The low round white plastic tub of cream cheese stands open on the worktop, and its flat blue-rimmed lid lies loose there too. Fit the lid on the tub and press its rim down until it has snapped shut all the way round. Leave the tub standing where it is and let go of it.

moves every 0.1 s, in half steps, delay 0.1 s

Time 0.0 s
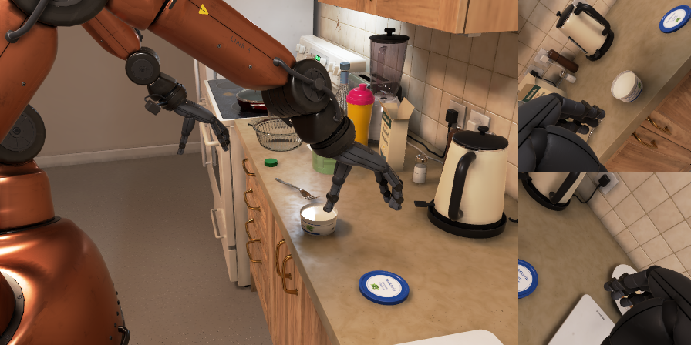C525 R537584405500600500598500520080t513490603i518589604m503590605r489590602e452500370 L467593486500600500402500481081t513510603i518411604m503411605r489410602e392489469

hold
Lt500501500i500498500
Lt500507497i500492496m500495498r500498499
Lt500513493i500486492m500490494r500492496
Lt499517489i500481487m500483488r500488493
Lt500514489i500486490m500487491r500483488
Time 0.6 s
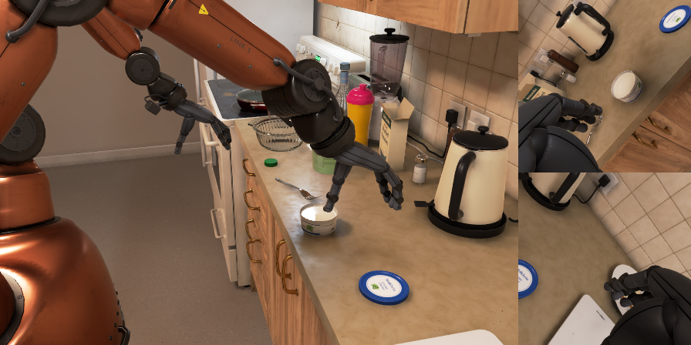C525 R537584405500600500598500520080t513490603i518589604m503590605r489590602e452500370 L467593486500600500402500481081t512523597i518399598m503400599r489403598e392489469

Li500491492m500491493
Li500496495m500494495r500492493
Lt500502498m500496497
Lt500500499i500501500m500500501r500501500
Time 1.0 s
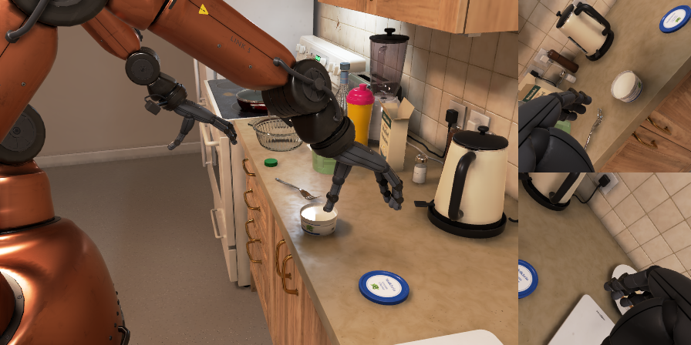C525 R537584405500600500598500520080t513490603i518589604m503590605r489590602e452500370 L467593486500600500402500481081t513531590i518390590m503390591r489390588e392489469

R499500496 L505500496t500495504i500504504m500505504r500505504
R499500488 L511502492t500496504
R499498481 L516504488t500496504i500505504m500504503r500504503
R500498480 L519504489
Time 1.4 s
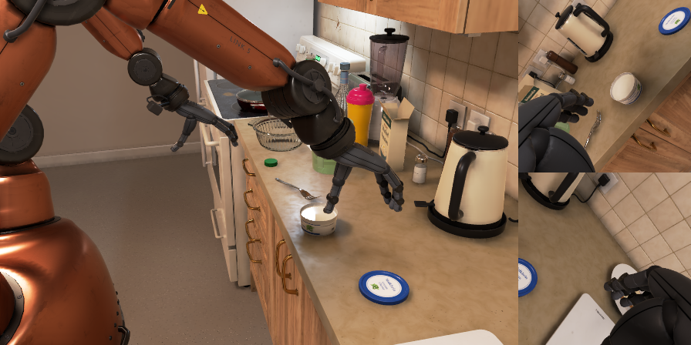C525 R536584404500600500598500520080t513490603i518589604m503590605r489590602e452499370 L468593485500600499402500481081t512527593i518394593m503394595r489394592e393490470

R499500481 L519504489i500501501m501500500r500501501
R499500481 L519504486500500500500t500498501i500504502m500502501
R498500467 L538508477t500499500i500501500m500501500
R498500450 L558516465
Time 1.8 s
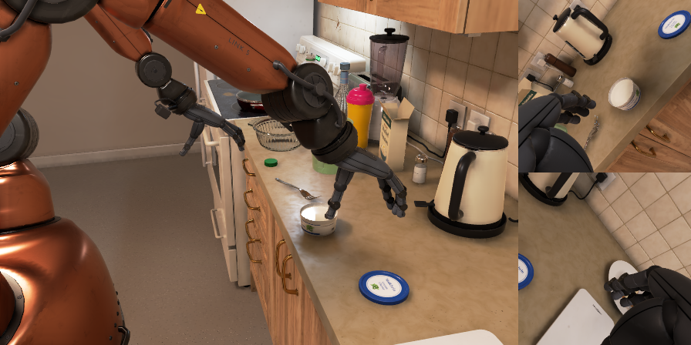C525 R536584399500600500598500520080t513490603i518589604m503590605r489590602e452498367 L473594482500600499402500481081t513525595i518398596m504396596r489395593e399489468

R500498438 L573518454500502497500i500498499e576512482
R499500434 L582520450e581516478
R497500435 L582522450
R497498435 L584520449
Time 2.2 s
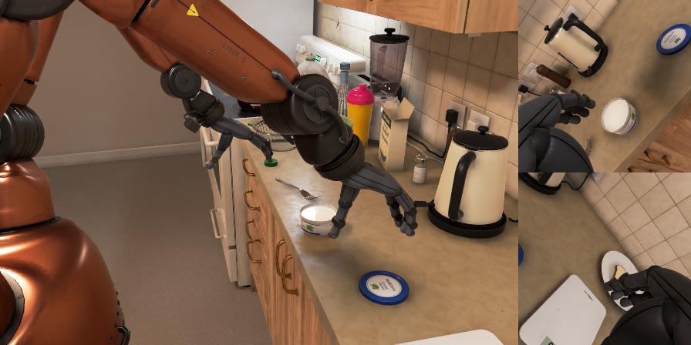C525 R536584386500600500598500520080t513490603i518589604m503590605r489590602e451496358 L490599472501600499402501482081t513525594i518396595m504396596r489396593e415492464

R497498435 L584520449499500498500
R498500442 L582520450
R497500462 L582522450499502498500
L582522450
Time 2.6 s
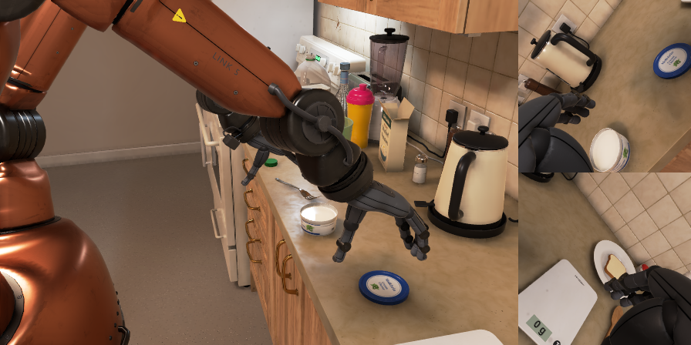C525 R536584372500600500598500520080t513490603i518589604m503590605r489590602e450495348 L508603461501600499402501482081t513525594i518396595m504396596r489396593e432497454

R499498498 L582520450
L582520450500500497500
L582520450
L582522450499502498500
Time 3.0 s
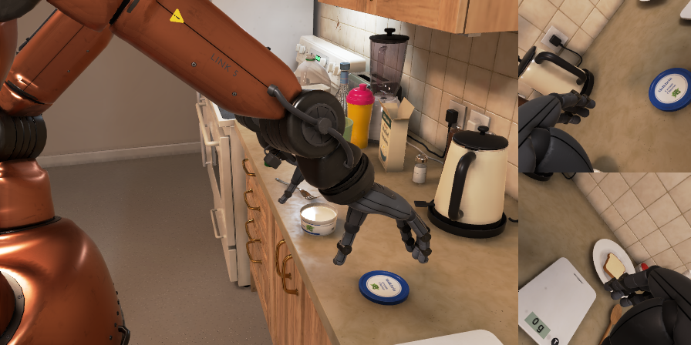C525 R536583372500600500598500520080t513490603i518589604m503590605r489590602e450495347 L527608450502600499402502483081t513525594i518396595m504396596r489396593e446506443

L581524451499502498500
L579528452
L577536453500500497500
L574542456
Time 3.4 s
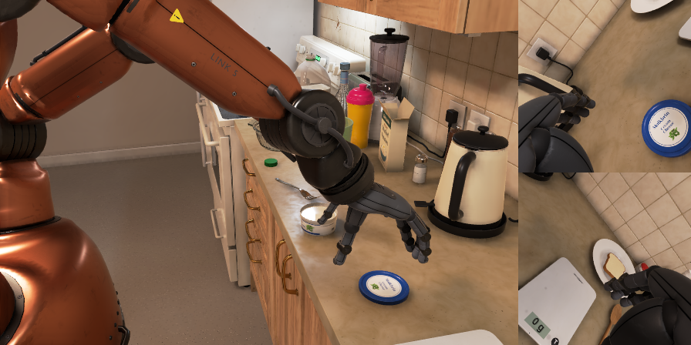C525 R536583372500600500598500520080t513490603i518589604m503590605r489590602e450495347 L547616438502600498401502483081t513525594i518396595m504396596r489396593e460524429

L563558461
L549572472
L530574483499502498500
L511566495
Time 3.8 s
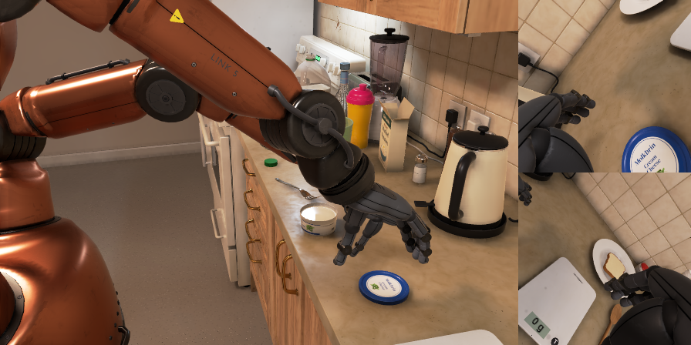C525 R536583372500600500598500520080t513490603i518589604m503590605r489590602e450495347 L558629431502600498401502484081t513525594i518396595m504396596r489396593e466540425

L500544500500500497500
L498518501
hold
R500500500
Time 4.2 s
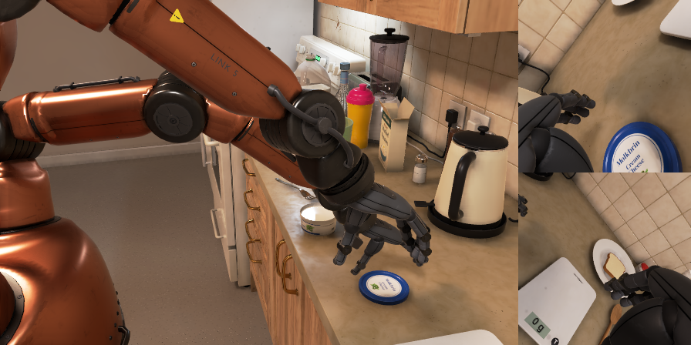C525 R536583372500600500598500520080t513490603i518589604m503590605r489590602e450495347 L558636431504600498401503484081t513525594i518396595m504396596r489396593e468549425

Lt500501500i500501501m500500501r500501501
L501510502t500498501i500503502m500502502r500503502
L501530504t500498502
L500542507t500498501m500501500
L500542507t500491505i500506503m500503501
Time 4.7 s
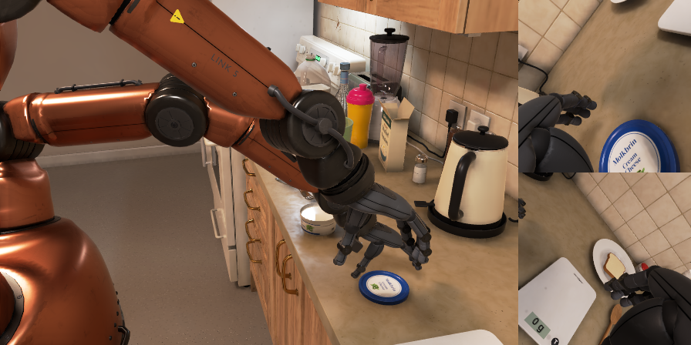C525 R536583372500600500598500520080t513490603i518589604m503590605r489590602e450495347 L558640431503600498401503484081t513524595i518399596m504398597r490398595e468552425

L500536503t500499500i500501500m500501500
L498528501t500494503i500505502m500503501
L500516500t500504498i500497499m500499500
Lt500498501i500501501m500501501
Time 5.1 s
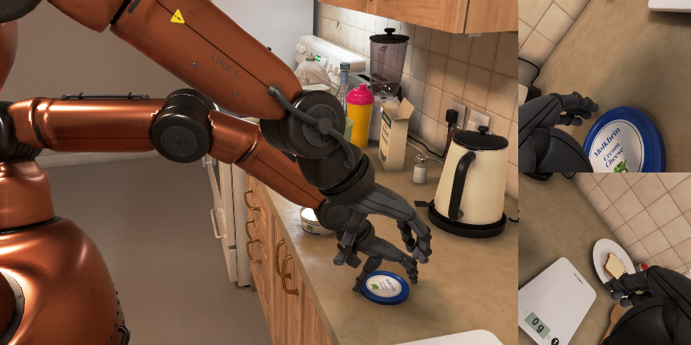C525 R536583372500600500598500520080t513490603i518589604m503590605r489590602e450495347 L558648432503600498401503484081t513518598i518403598m504400598r490398595e469560427

Lt500504498i500497499m500499500
hold
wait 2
Lt500498502i500505503m500504503r500504503
Lt500496503
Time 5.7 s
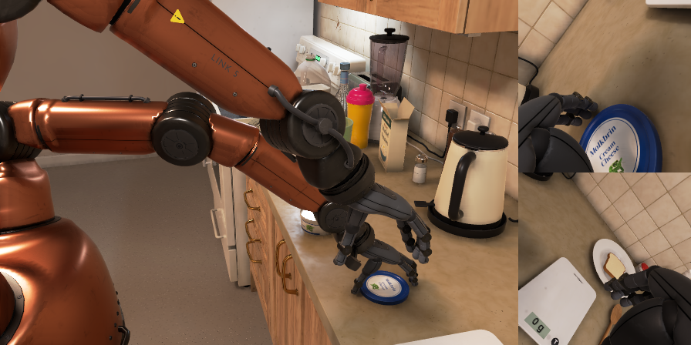C525 R536583372500600500598500520080t513490603i518589604m503590605r489590602e450495347 L559649432504600498401503484081t513522597i518400598m504399598r490399595e469560427

Lt500496503i500505503m500504503r500505503
Lt500496502i500504503m500505503r500505503
Li500504503m500505503r500505503
Lt500497501i500506503m500505503r500504503
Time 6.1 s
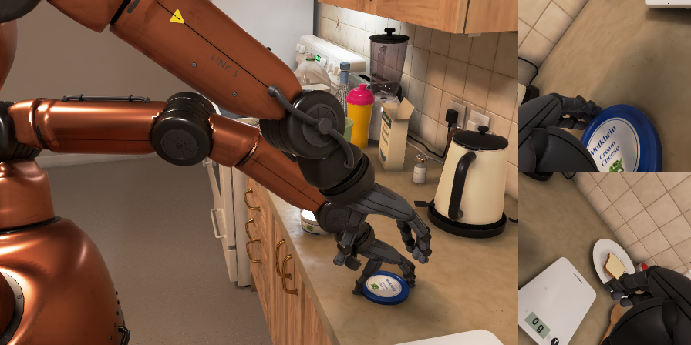C525 R536583372500600500598500520080t513490603i518589604m503590605r489590602e450495347 L559648432504600498401503484081t513518600i517406602m504406603r490406600e469560427

Lt500502499i500508503m500505502r500505502
L498502501498500501500i500502501m500506502r500506501
Lt500502499m500506501r500505501
Lm500506501r500506500
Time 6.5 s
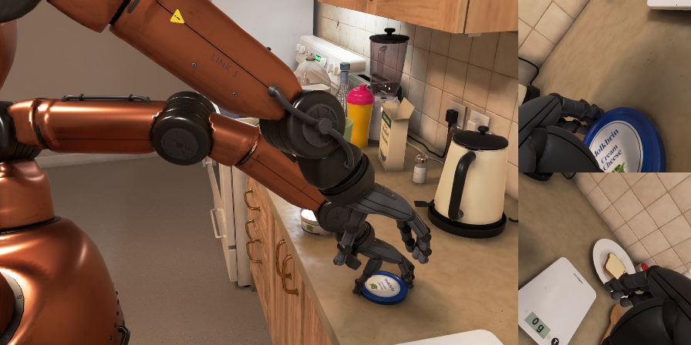C525 R536583372500600500598500520080t513490603i518589604m503590605r489590602e450495347 L559648432504600498401503484081t513520599i518409604m504407604r490412602e469560427

Lr500506500
Lr500501500
Lr500499501
Lt499499500i500502500m500499500r500500501
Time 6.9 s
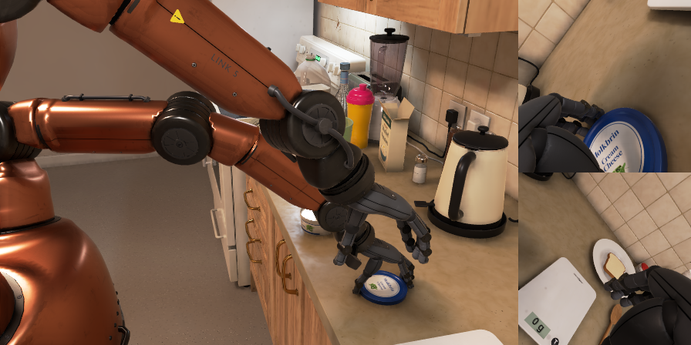C525 R536583372500600500598500520080t513490603i518589604m503590605r489590602e450495347 L559648432504600498401504484081t513520598i518409604m504409604r489414602e469560427

Lt500493503i500504502m500501501
Lt500489504i500506502m500503501
hold
L498500501t499494502r500503501
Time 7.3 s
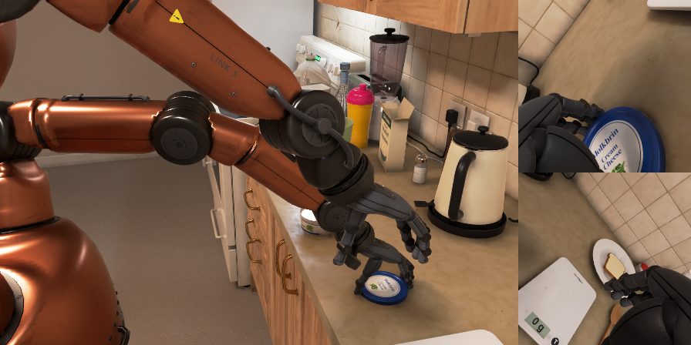C525 R536583372500600500598500520080t513490603i518589604m503590605r489590602e450495347 L559648432504600498401504484081t514516601i518409604m504408604r489412602e469559427

L498498501t498495501i500508502
L500494500i500508503
L500486500
L498464501
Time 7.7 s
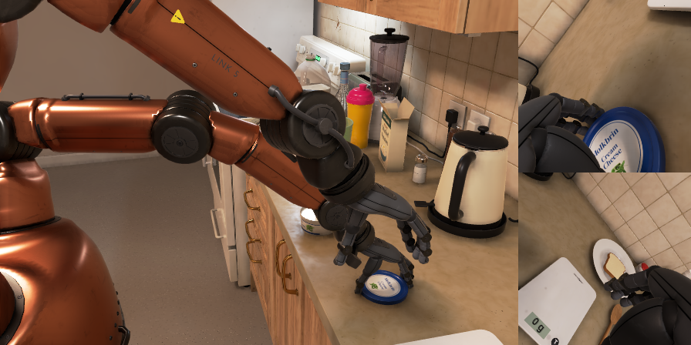C525 R536584372500600500598500520080t513490603i518589604m503590605r489590602e450495347 L559647432503600497401503484081t514516600i518410604m503408604r489412602e469558427

L497442502
L494418509500498497500
L485414523t497496501i499507502r501503501
L471430551500496497500
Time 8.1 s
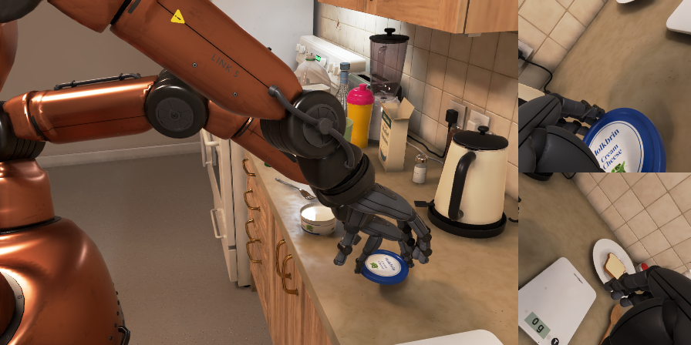C525 R536583372500600500598500520080t513490603i518589604m503590605r489590602e450495347 L557631435505600498402504483081t513516600i518410604m503408605r489412602e467543428

L458458575502494496500
L452484587502494493500
L452500590501494494500
L450506591501494494500
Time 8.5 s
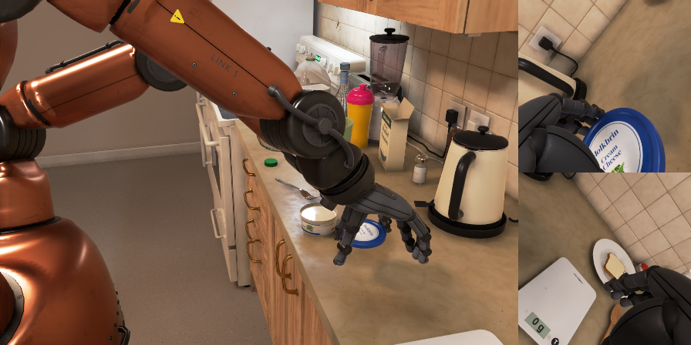C525 R536583372500600500598500520080t513490603i518589604m503590605r489590602e450495347 L549626450509600499403508479081t512516600i518410604m503409605r489412602e463532437

L450508591501494494500
L448508592502494496500t500496501
L450506591502494496500
L450506591501494494500
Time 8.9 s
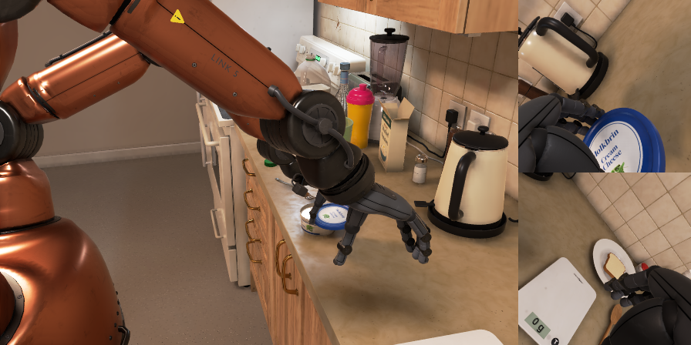C525 R536583372500600500598500520080t513490603i518589604m503590605r489590602e450495347 L538627471513599501404512475081t512517600i518411604m503409605r490412602e458528455

L450508591502494493500
L450508591502494493500
L452506587501494494500
L458506575
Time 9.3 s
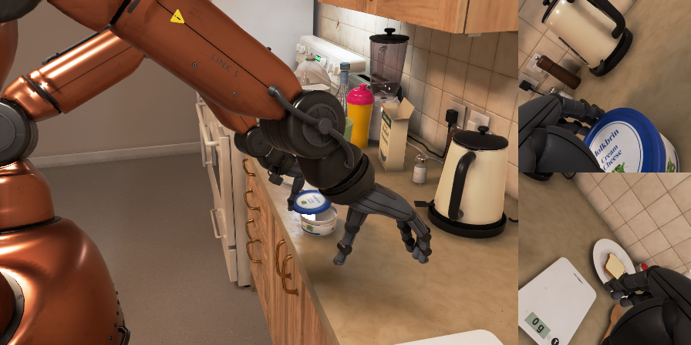C525 R536583372500600500598500520080t513490603i518589604m503590605r489590602e450495347 L527629491517598503406517471081t513517600i518411604m503409605r490412603e450527473

L470504557500498497500
L484502529
L493500508
hold
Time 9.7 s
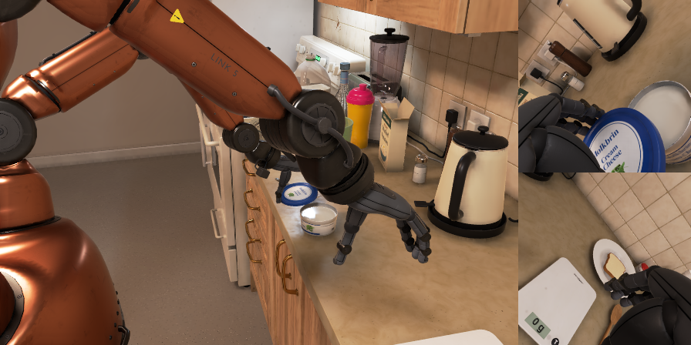C525 R536583372500600500598500520080t513490603i518589604m503590605r489590602e450495347 L522630501519598503407519469081t513517600i518411604m503409605r490412603e443529483

hold
L515504479
L529510459499500498500
L535512450498500497500
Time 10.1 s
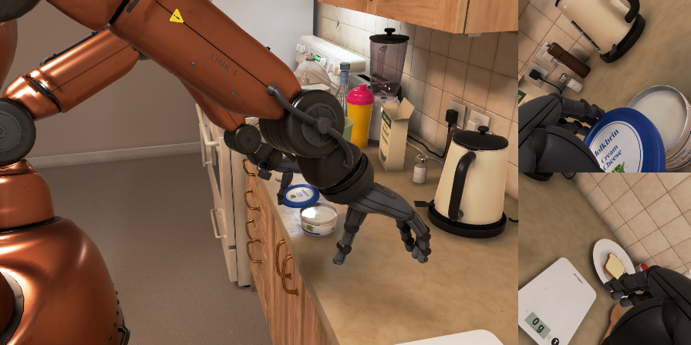C525 R535583372500600500598500520080t513490603i518589604m503590605r489590602e450495347 L524631497519598503407519469081t513517600i518411604m503409605r490412603e445529481

L533512454499500496500
L523514474
L514514495
L510510503
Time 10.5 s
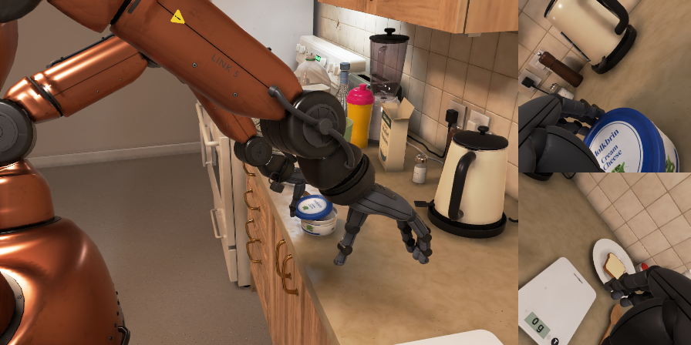C525 R536583372500600500598500520080t513490603i518589604m503590605r489590602e450495347 L530634490521598503407521469081t513517600i518411604m503409605r490412603e451533475

L511506505
L512500503
L511498502
L510500503500500503500
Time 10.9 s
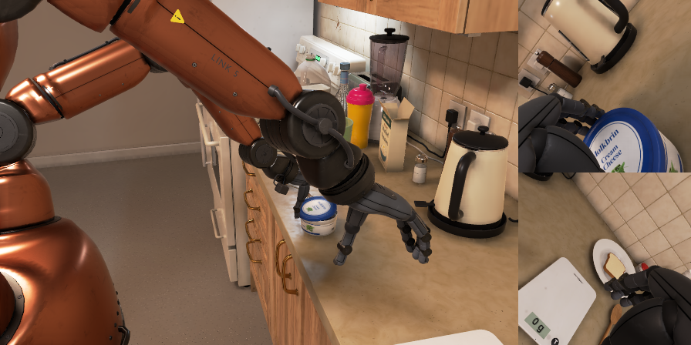C525 R536583372500600500598500520080t513490603i518589604m503590605r489590602e450495347 L533635491521598503407521469081t513517600i518411604m503409605r490412603e452535475

L508502504498500507500i499507502m501503500
L507502502496500508500
L506502501497500510500
L506504501497500510500
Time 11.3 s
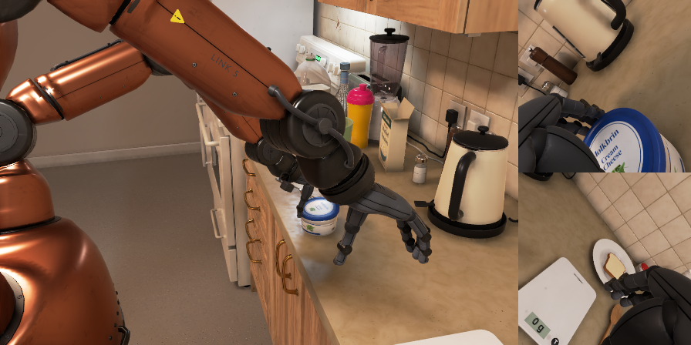C525 R536583372500600500598500520080t513490603i518589604m503590605r489590602e450495347 L534636491516599500406515469081t513517600i518411604m504409604r490413603e453536475

L504504502497500510500
L504504502497500510500
L503502500497500510500
L503502500
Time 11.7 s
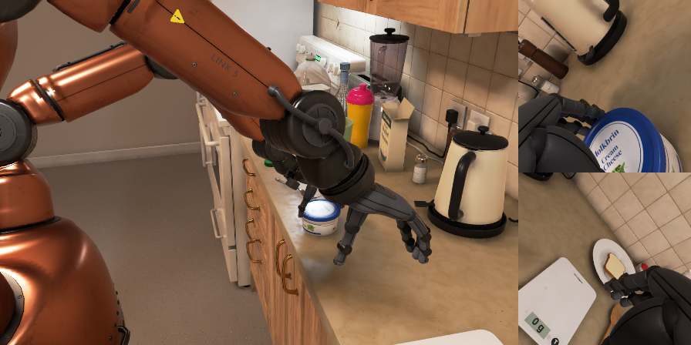C525 R536583372500600500598500520080t513490603i518589604m503590605r489590602e450495347 L535637492509600498405508469081t513517600i518411604m504409604r490413603e455538473

L501502502500500503500
hold
hold
Lt500496502i499505502m500502501r500502500
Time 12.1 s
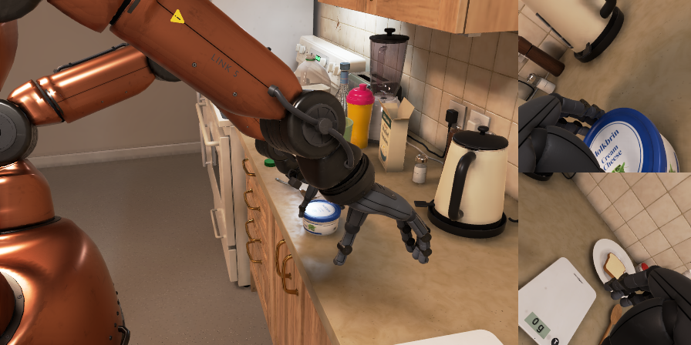C525 R536583372500600500598500520080t513490603i518589604m503590605r489590602e450495347 L535637492506600498405505469081t513517600i518411604m504409604r490413603e455539472

Lt500499500i500502500m500501500r500501500
Lt500501499i500499499m500499499r500499500
Lt499503498i500497498m500497498r500496499
Lt499504497i500495497m500494497r500494498
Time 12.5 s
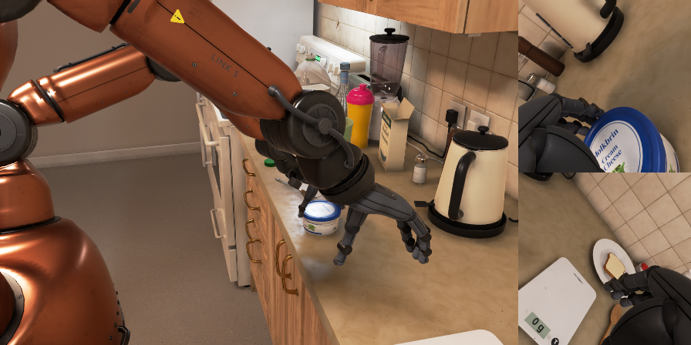C525 R536583372500600500598500520080t513490603i518589604m503590605r489590602e450495347 L535637492506600498405505469081t513519599i518410603m504408604r489412602e455539472

Lt499506495i500489493m500491494r500491495
Lt499502498i500491494r500492495
Lt501500500i500494497r500492495
Lt501499501m500498499
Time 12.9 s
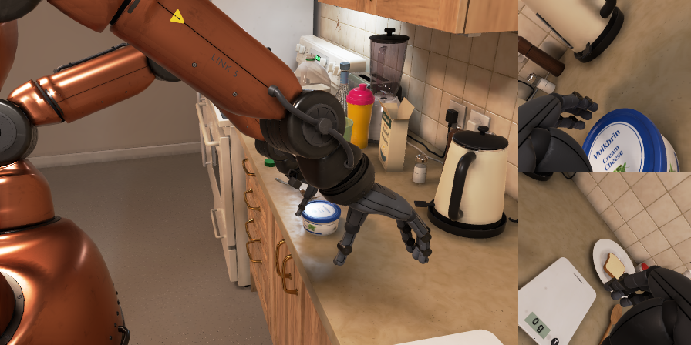C525 R536583372500600500598500520080t513490603i518589604m503590605r489590602e450495347 L535637492506600498405505469081t512523595i518400597m504400598r489402597e455539472

L500488500498500501500
L500476500498500504500
L500472500499500506500
L500474500498500507500
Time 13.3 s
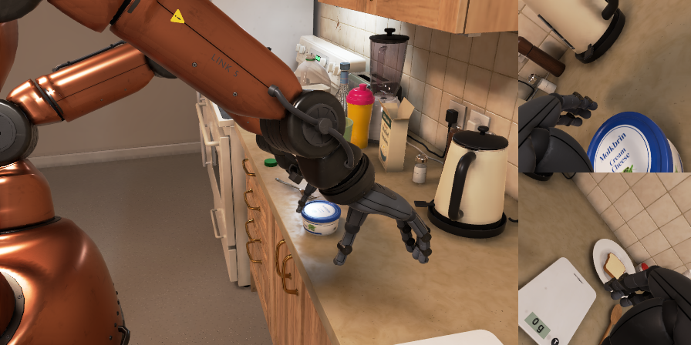C525 R536583372500600500598500520080t513490603i518589604m503590605r489590602e450495347 L535634492504600497405503469081t513523596i518399597m504399598r489398595e455536471

L502482499
L500494500498500501500
hold
hold
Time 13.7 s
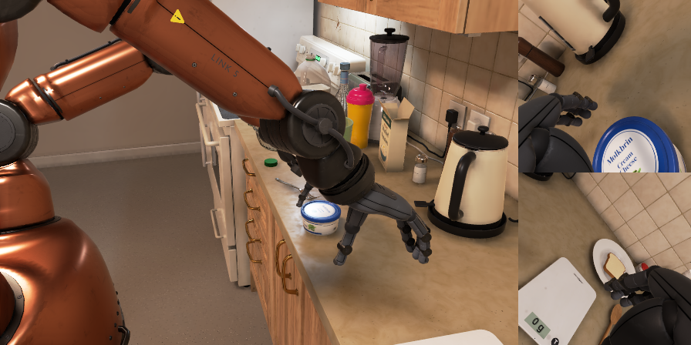C525 R536583372500600500598500520080t513490603i518589604m503590605r489590602e450495347 L535631492502600495405500469081t513523596i518399597m504399598r489398595e455535471

Lt500498502i500508505m500505504r500506504
Lt500488507i500514508m500511507r500512507
Li500514507m500512507r500512506
Lt500490505i500515504m500512504r500512503
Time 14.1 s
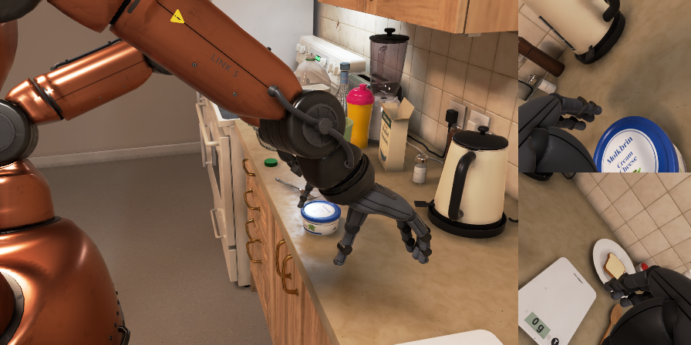C525 R536583372500600500598500520080t513490603i518589604m503590605r489590602e450495347 L535632492502600495405500469081t513516601i518408603m504406603r489407600e455535471

Lt500486502i500512501m500512501r500511501
Lt500488502i500502500m500511500r500506500
Lt500493501i500499499m499505500r500505500
Lt500499500i500497499m499500500r500503500
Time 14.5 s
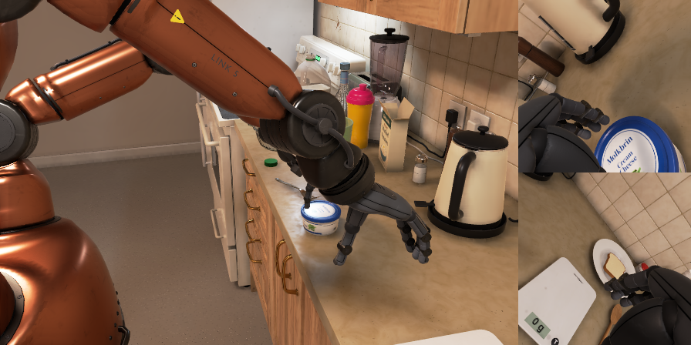C525 R536583372500600500598500520080t513490603i518589604m503590605r489590602e450495347 L535632492502600495405500469069t513501605i518419606m504421605r489419602e455535471

Lt500493500i500504500m500501500
Lt500499500i500503500
Lt500493500i500503500m500504500
Lt500502500i500501500m500501500
hold
L496500501
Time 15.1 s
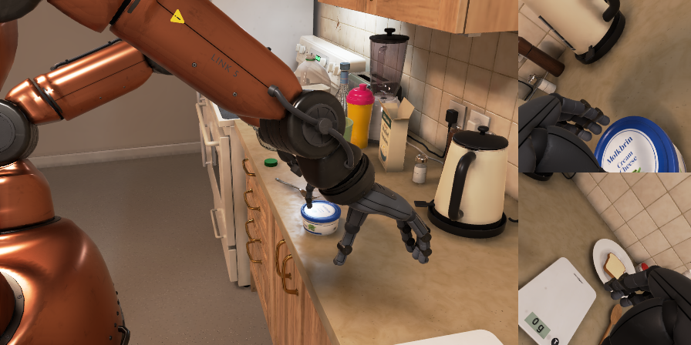C525 R536583372500600500598500520080t513490603i518589604m503590605r489590602e450495347 L535632492502600495405500469062t513497605i517422606m503423605r489421602e455535471

L494502502
L495506504
L497510502
L497512500
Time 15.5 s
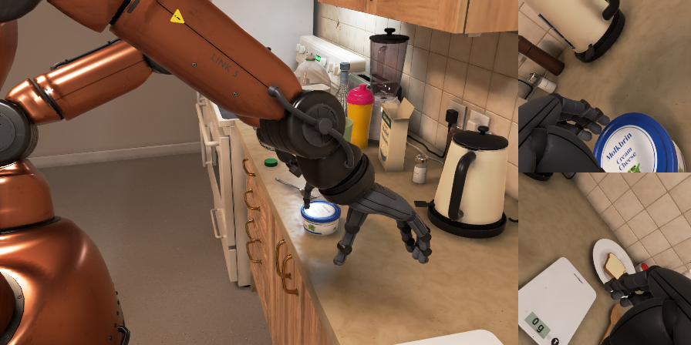C525 R536583372500600500598500520080t513490603i518589604m503590605r489590602e450495347 L534633492502600495405500469064t513499605i517422606m503422605r489421602e454536472

L499514498
L499516498
L500516500
L497518500
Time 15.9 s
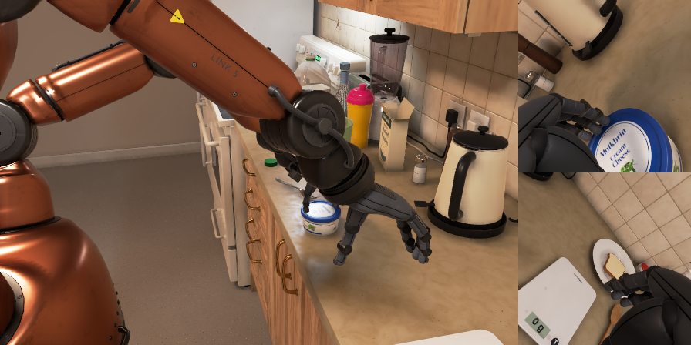C525 R536583372500600500598500520080t513490603i518589604m503590605r489590602e450495347 L534635492502600496405501469064t513500605i517422606m503423605r489421602e455537472

L497522500t500499500m500498501
hold
Lm500497501
L494520499m500496501
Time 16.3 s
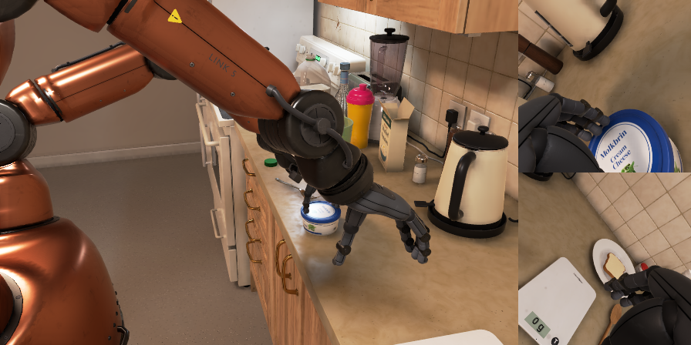C525 R535583371500600500598500520080t513490603i518589604m503590605r489590602e450495347 L535635492503600496405501468065t513501604i517422606m503424604r489421602e455538472

Lt500497500
L496518501t500499500i500498500m500494502r500499500
L496508501m500493501
L496498501m500492501
L498490501m500493501
L500482500t500501500
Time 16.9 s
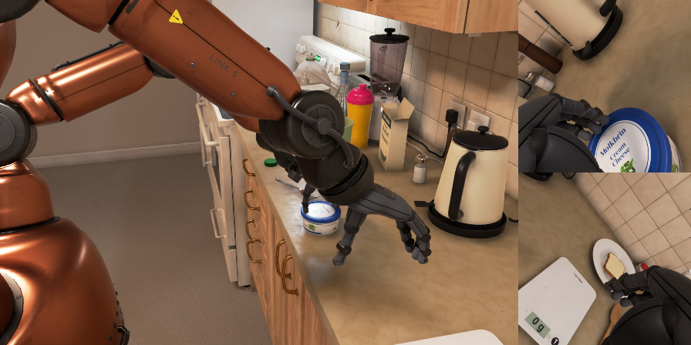C525 R536584372500600500598500520080t513490603i518589604m503590605r489590602e450495347 L534635492502600496405501469068t513500604i518421606m503417606r489420602e455536472

L497480500m500502500
L498486501m500504499
hold
hold
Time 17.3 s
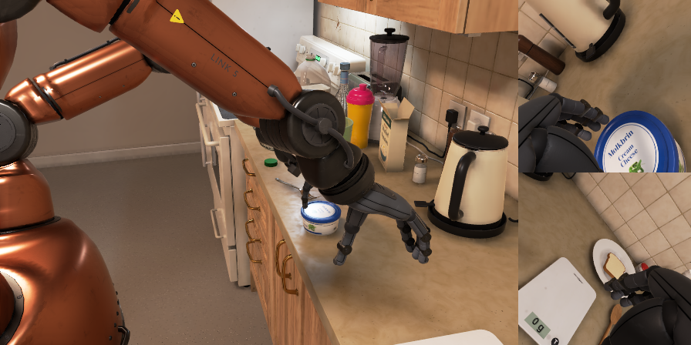C525 R536583372500600500598500520080t513490603i518589604m503590605r489590602e450495347 L534632492502600495405500469069t513501604i518421606m503418606r489420602e454535472

L500498500m500501500
hold
hold
hold
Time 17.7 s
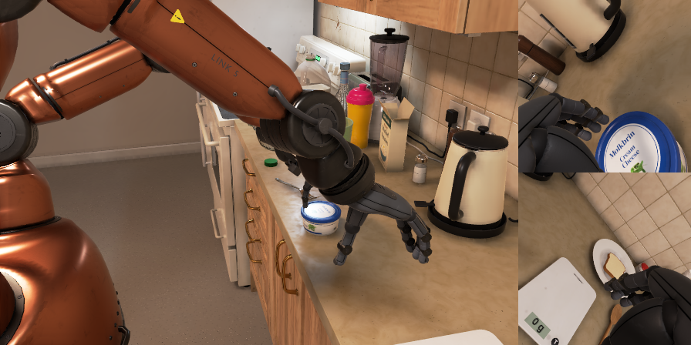C525 R536583372500600500598500520080t513490603i518589604m503590605r489590602e450495347 L534631493502600495405500469068t513501604i518421606m504420605r489420602e454534472

L500502500
L499502498
L500502497
L500502497
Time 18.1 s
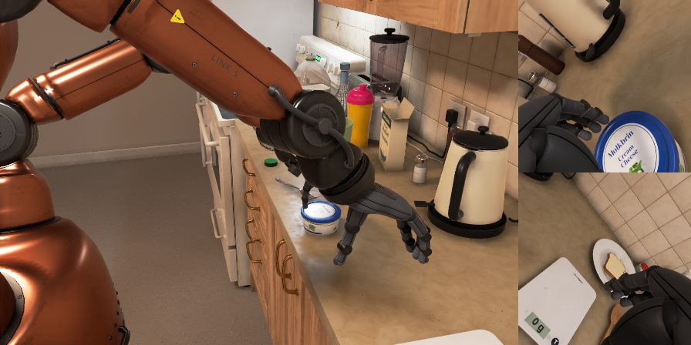C525 R536583372500600500598500520080t513490603i518589604m503590605r489590602e450495347 L534632492502600495405500469068t513501604i518421606m504420605r489420602e454535472

L499504498
L500506500
L500512500
L500516500
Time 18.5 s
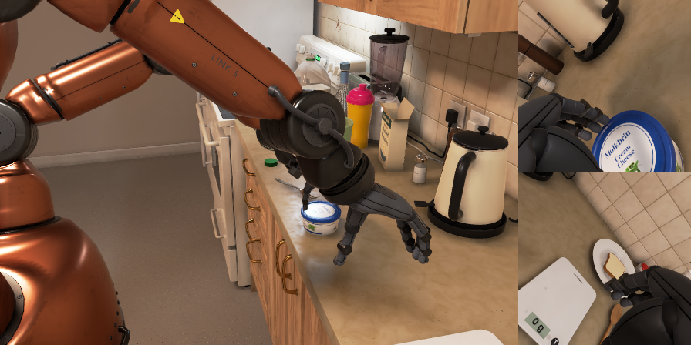C525 R536583372500600500598500520080t513490603i518589604m503590605r489590602e450495347 L534633492502600495405500469068t513501604i518421606m504420605r489420602e454535472

L498520501
L497522500
L496526498
L496532501
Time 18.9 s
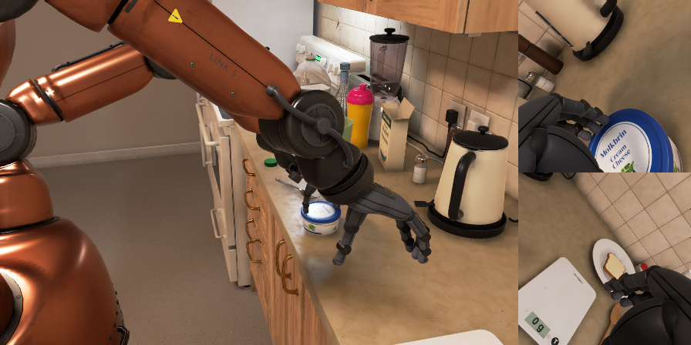C525 R535583371500600500598500520080t513490603i518589604m503590605r489590602e450495347 L535635492503600496405502469068t512501604i518421606m503421605r489420602e455538472

L494532499m500498501
hold
Lm500496502
Lt501497501
L492530499t501499501i500498500m500494502r500498500
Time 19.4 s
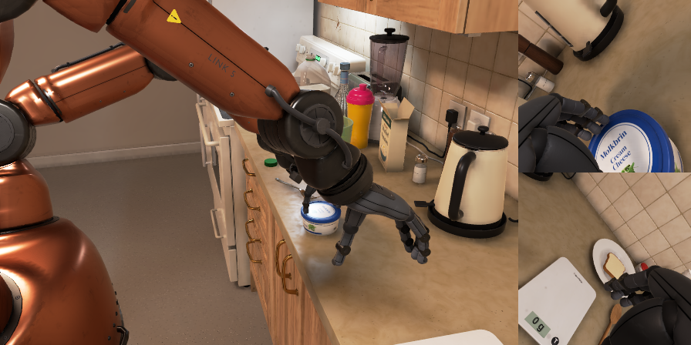C525 R535583371500600500598500520080t513490603i518589604m503590605r489590602e450495347 L535635492503600496405502468069t512503604i518421606m503422604r489420602e455538472

L493514500m500493502
L494498499m500492502
L497490500m500493501
L498484501t500501500
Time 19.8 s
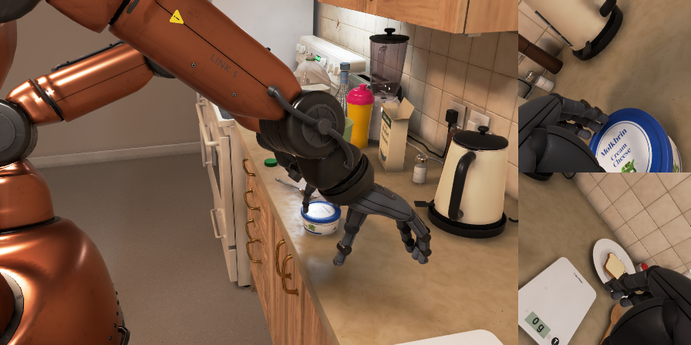C525 R536584372500600500598500520080t513490603i518589604m503590605r489590602e450495347 L534635492502600496405501469072t513502605i518419606m503416607r489418602e455537472

L498482501m500502499
L498486501m500504499
L498492501
hold
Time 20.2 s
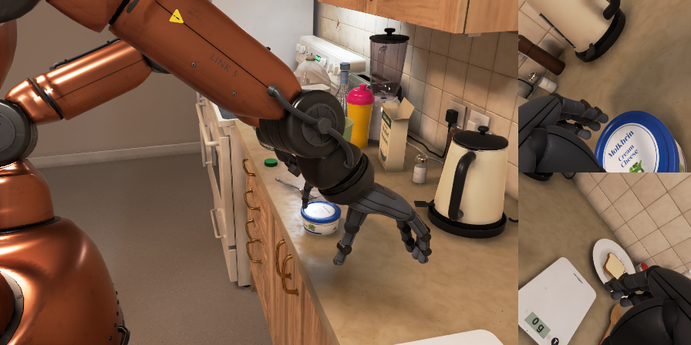C525 R536583372500600500598500520080t513490603i518589604m503590605r489590602e450495347 L534632493502600495405500469072t513502605i518419606m503417606r489418602e454535472

hold
hold
L497472500t500511497i500488496m500488497r500488498
L493444498t500520492i500476487m500477490r500478491
L477426492t499525487i500475485m500476488r500476488
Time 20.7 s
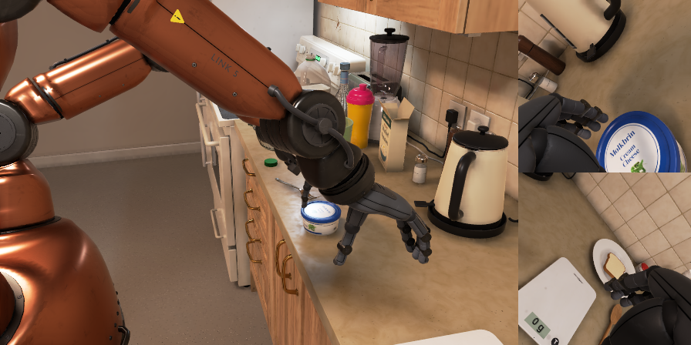C525 R536583372500600500598500520080t513490603i518589604m503590605r489590602e450495347 L534629493502600495405500469077t513505604i518416605m503415605r489415602e453533472

L459420488t499518488i500483489
L441422481t500510491i500492494m500492493r500491493
L431434476
L436448480t501502497m500498498
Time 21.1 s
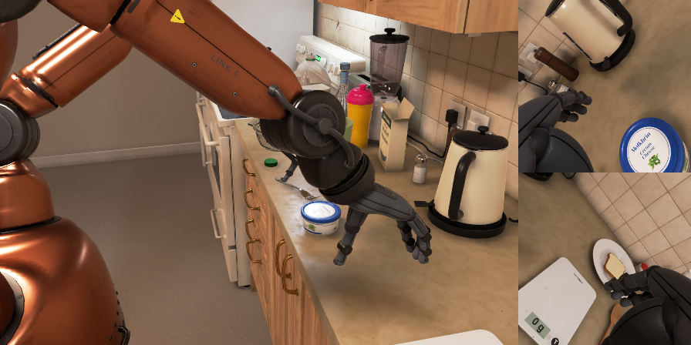C525 R536583372500600500598500520080t513490603i518589604m503590605r489590602e450495347 L526613490502600496405501469081t512529591i518390590m503391593r489391590e445516469

L451462484t500501499
L473480490
hold
L500500500
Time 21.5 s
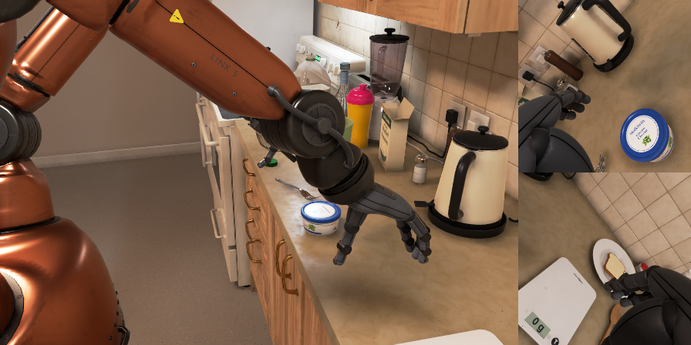C525 R536583372500600500598500520080t513490603i518589604m503590605r489590602e450495347 L515604486502600496405501469081t513531589i518390589m503389591r489389588e436506467

hold
hold
hold
hold
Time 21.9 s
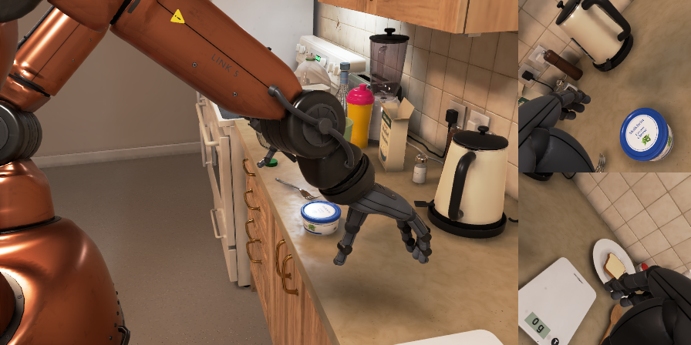C525 R536583372500600500598500520080t513490603i518589604m503590605r489590602e450495347 L515604486502600495405500469081t513531589i518390589m503389591r489389588e436506467

hold
hold
hold
hold
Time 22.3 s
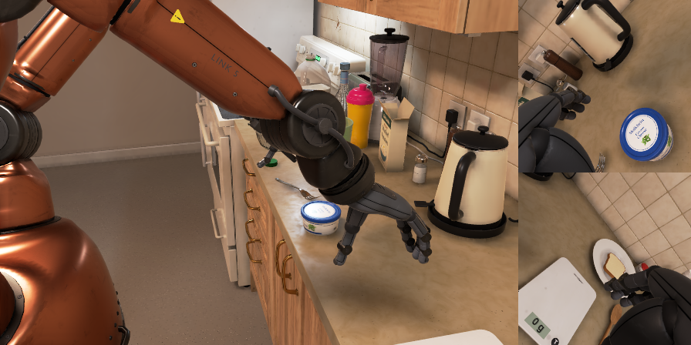C525 R536583372500600500598500520080t513490603i518589604m503590605r489590602e450495347 L515604486502600495405500469081t513531589i518390589m503389591r489389588e436506467

hold
hold
hold
hold
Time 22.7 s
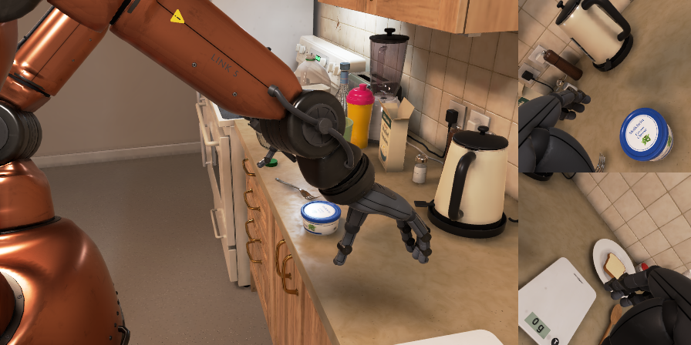C525 R536583372500600500598500520080t513490603i518589604m503590605r489590602e450495347 L515604486502600495405500469081t513531589i518390589m503389591r489389588e436506467

done
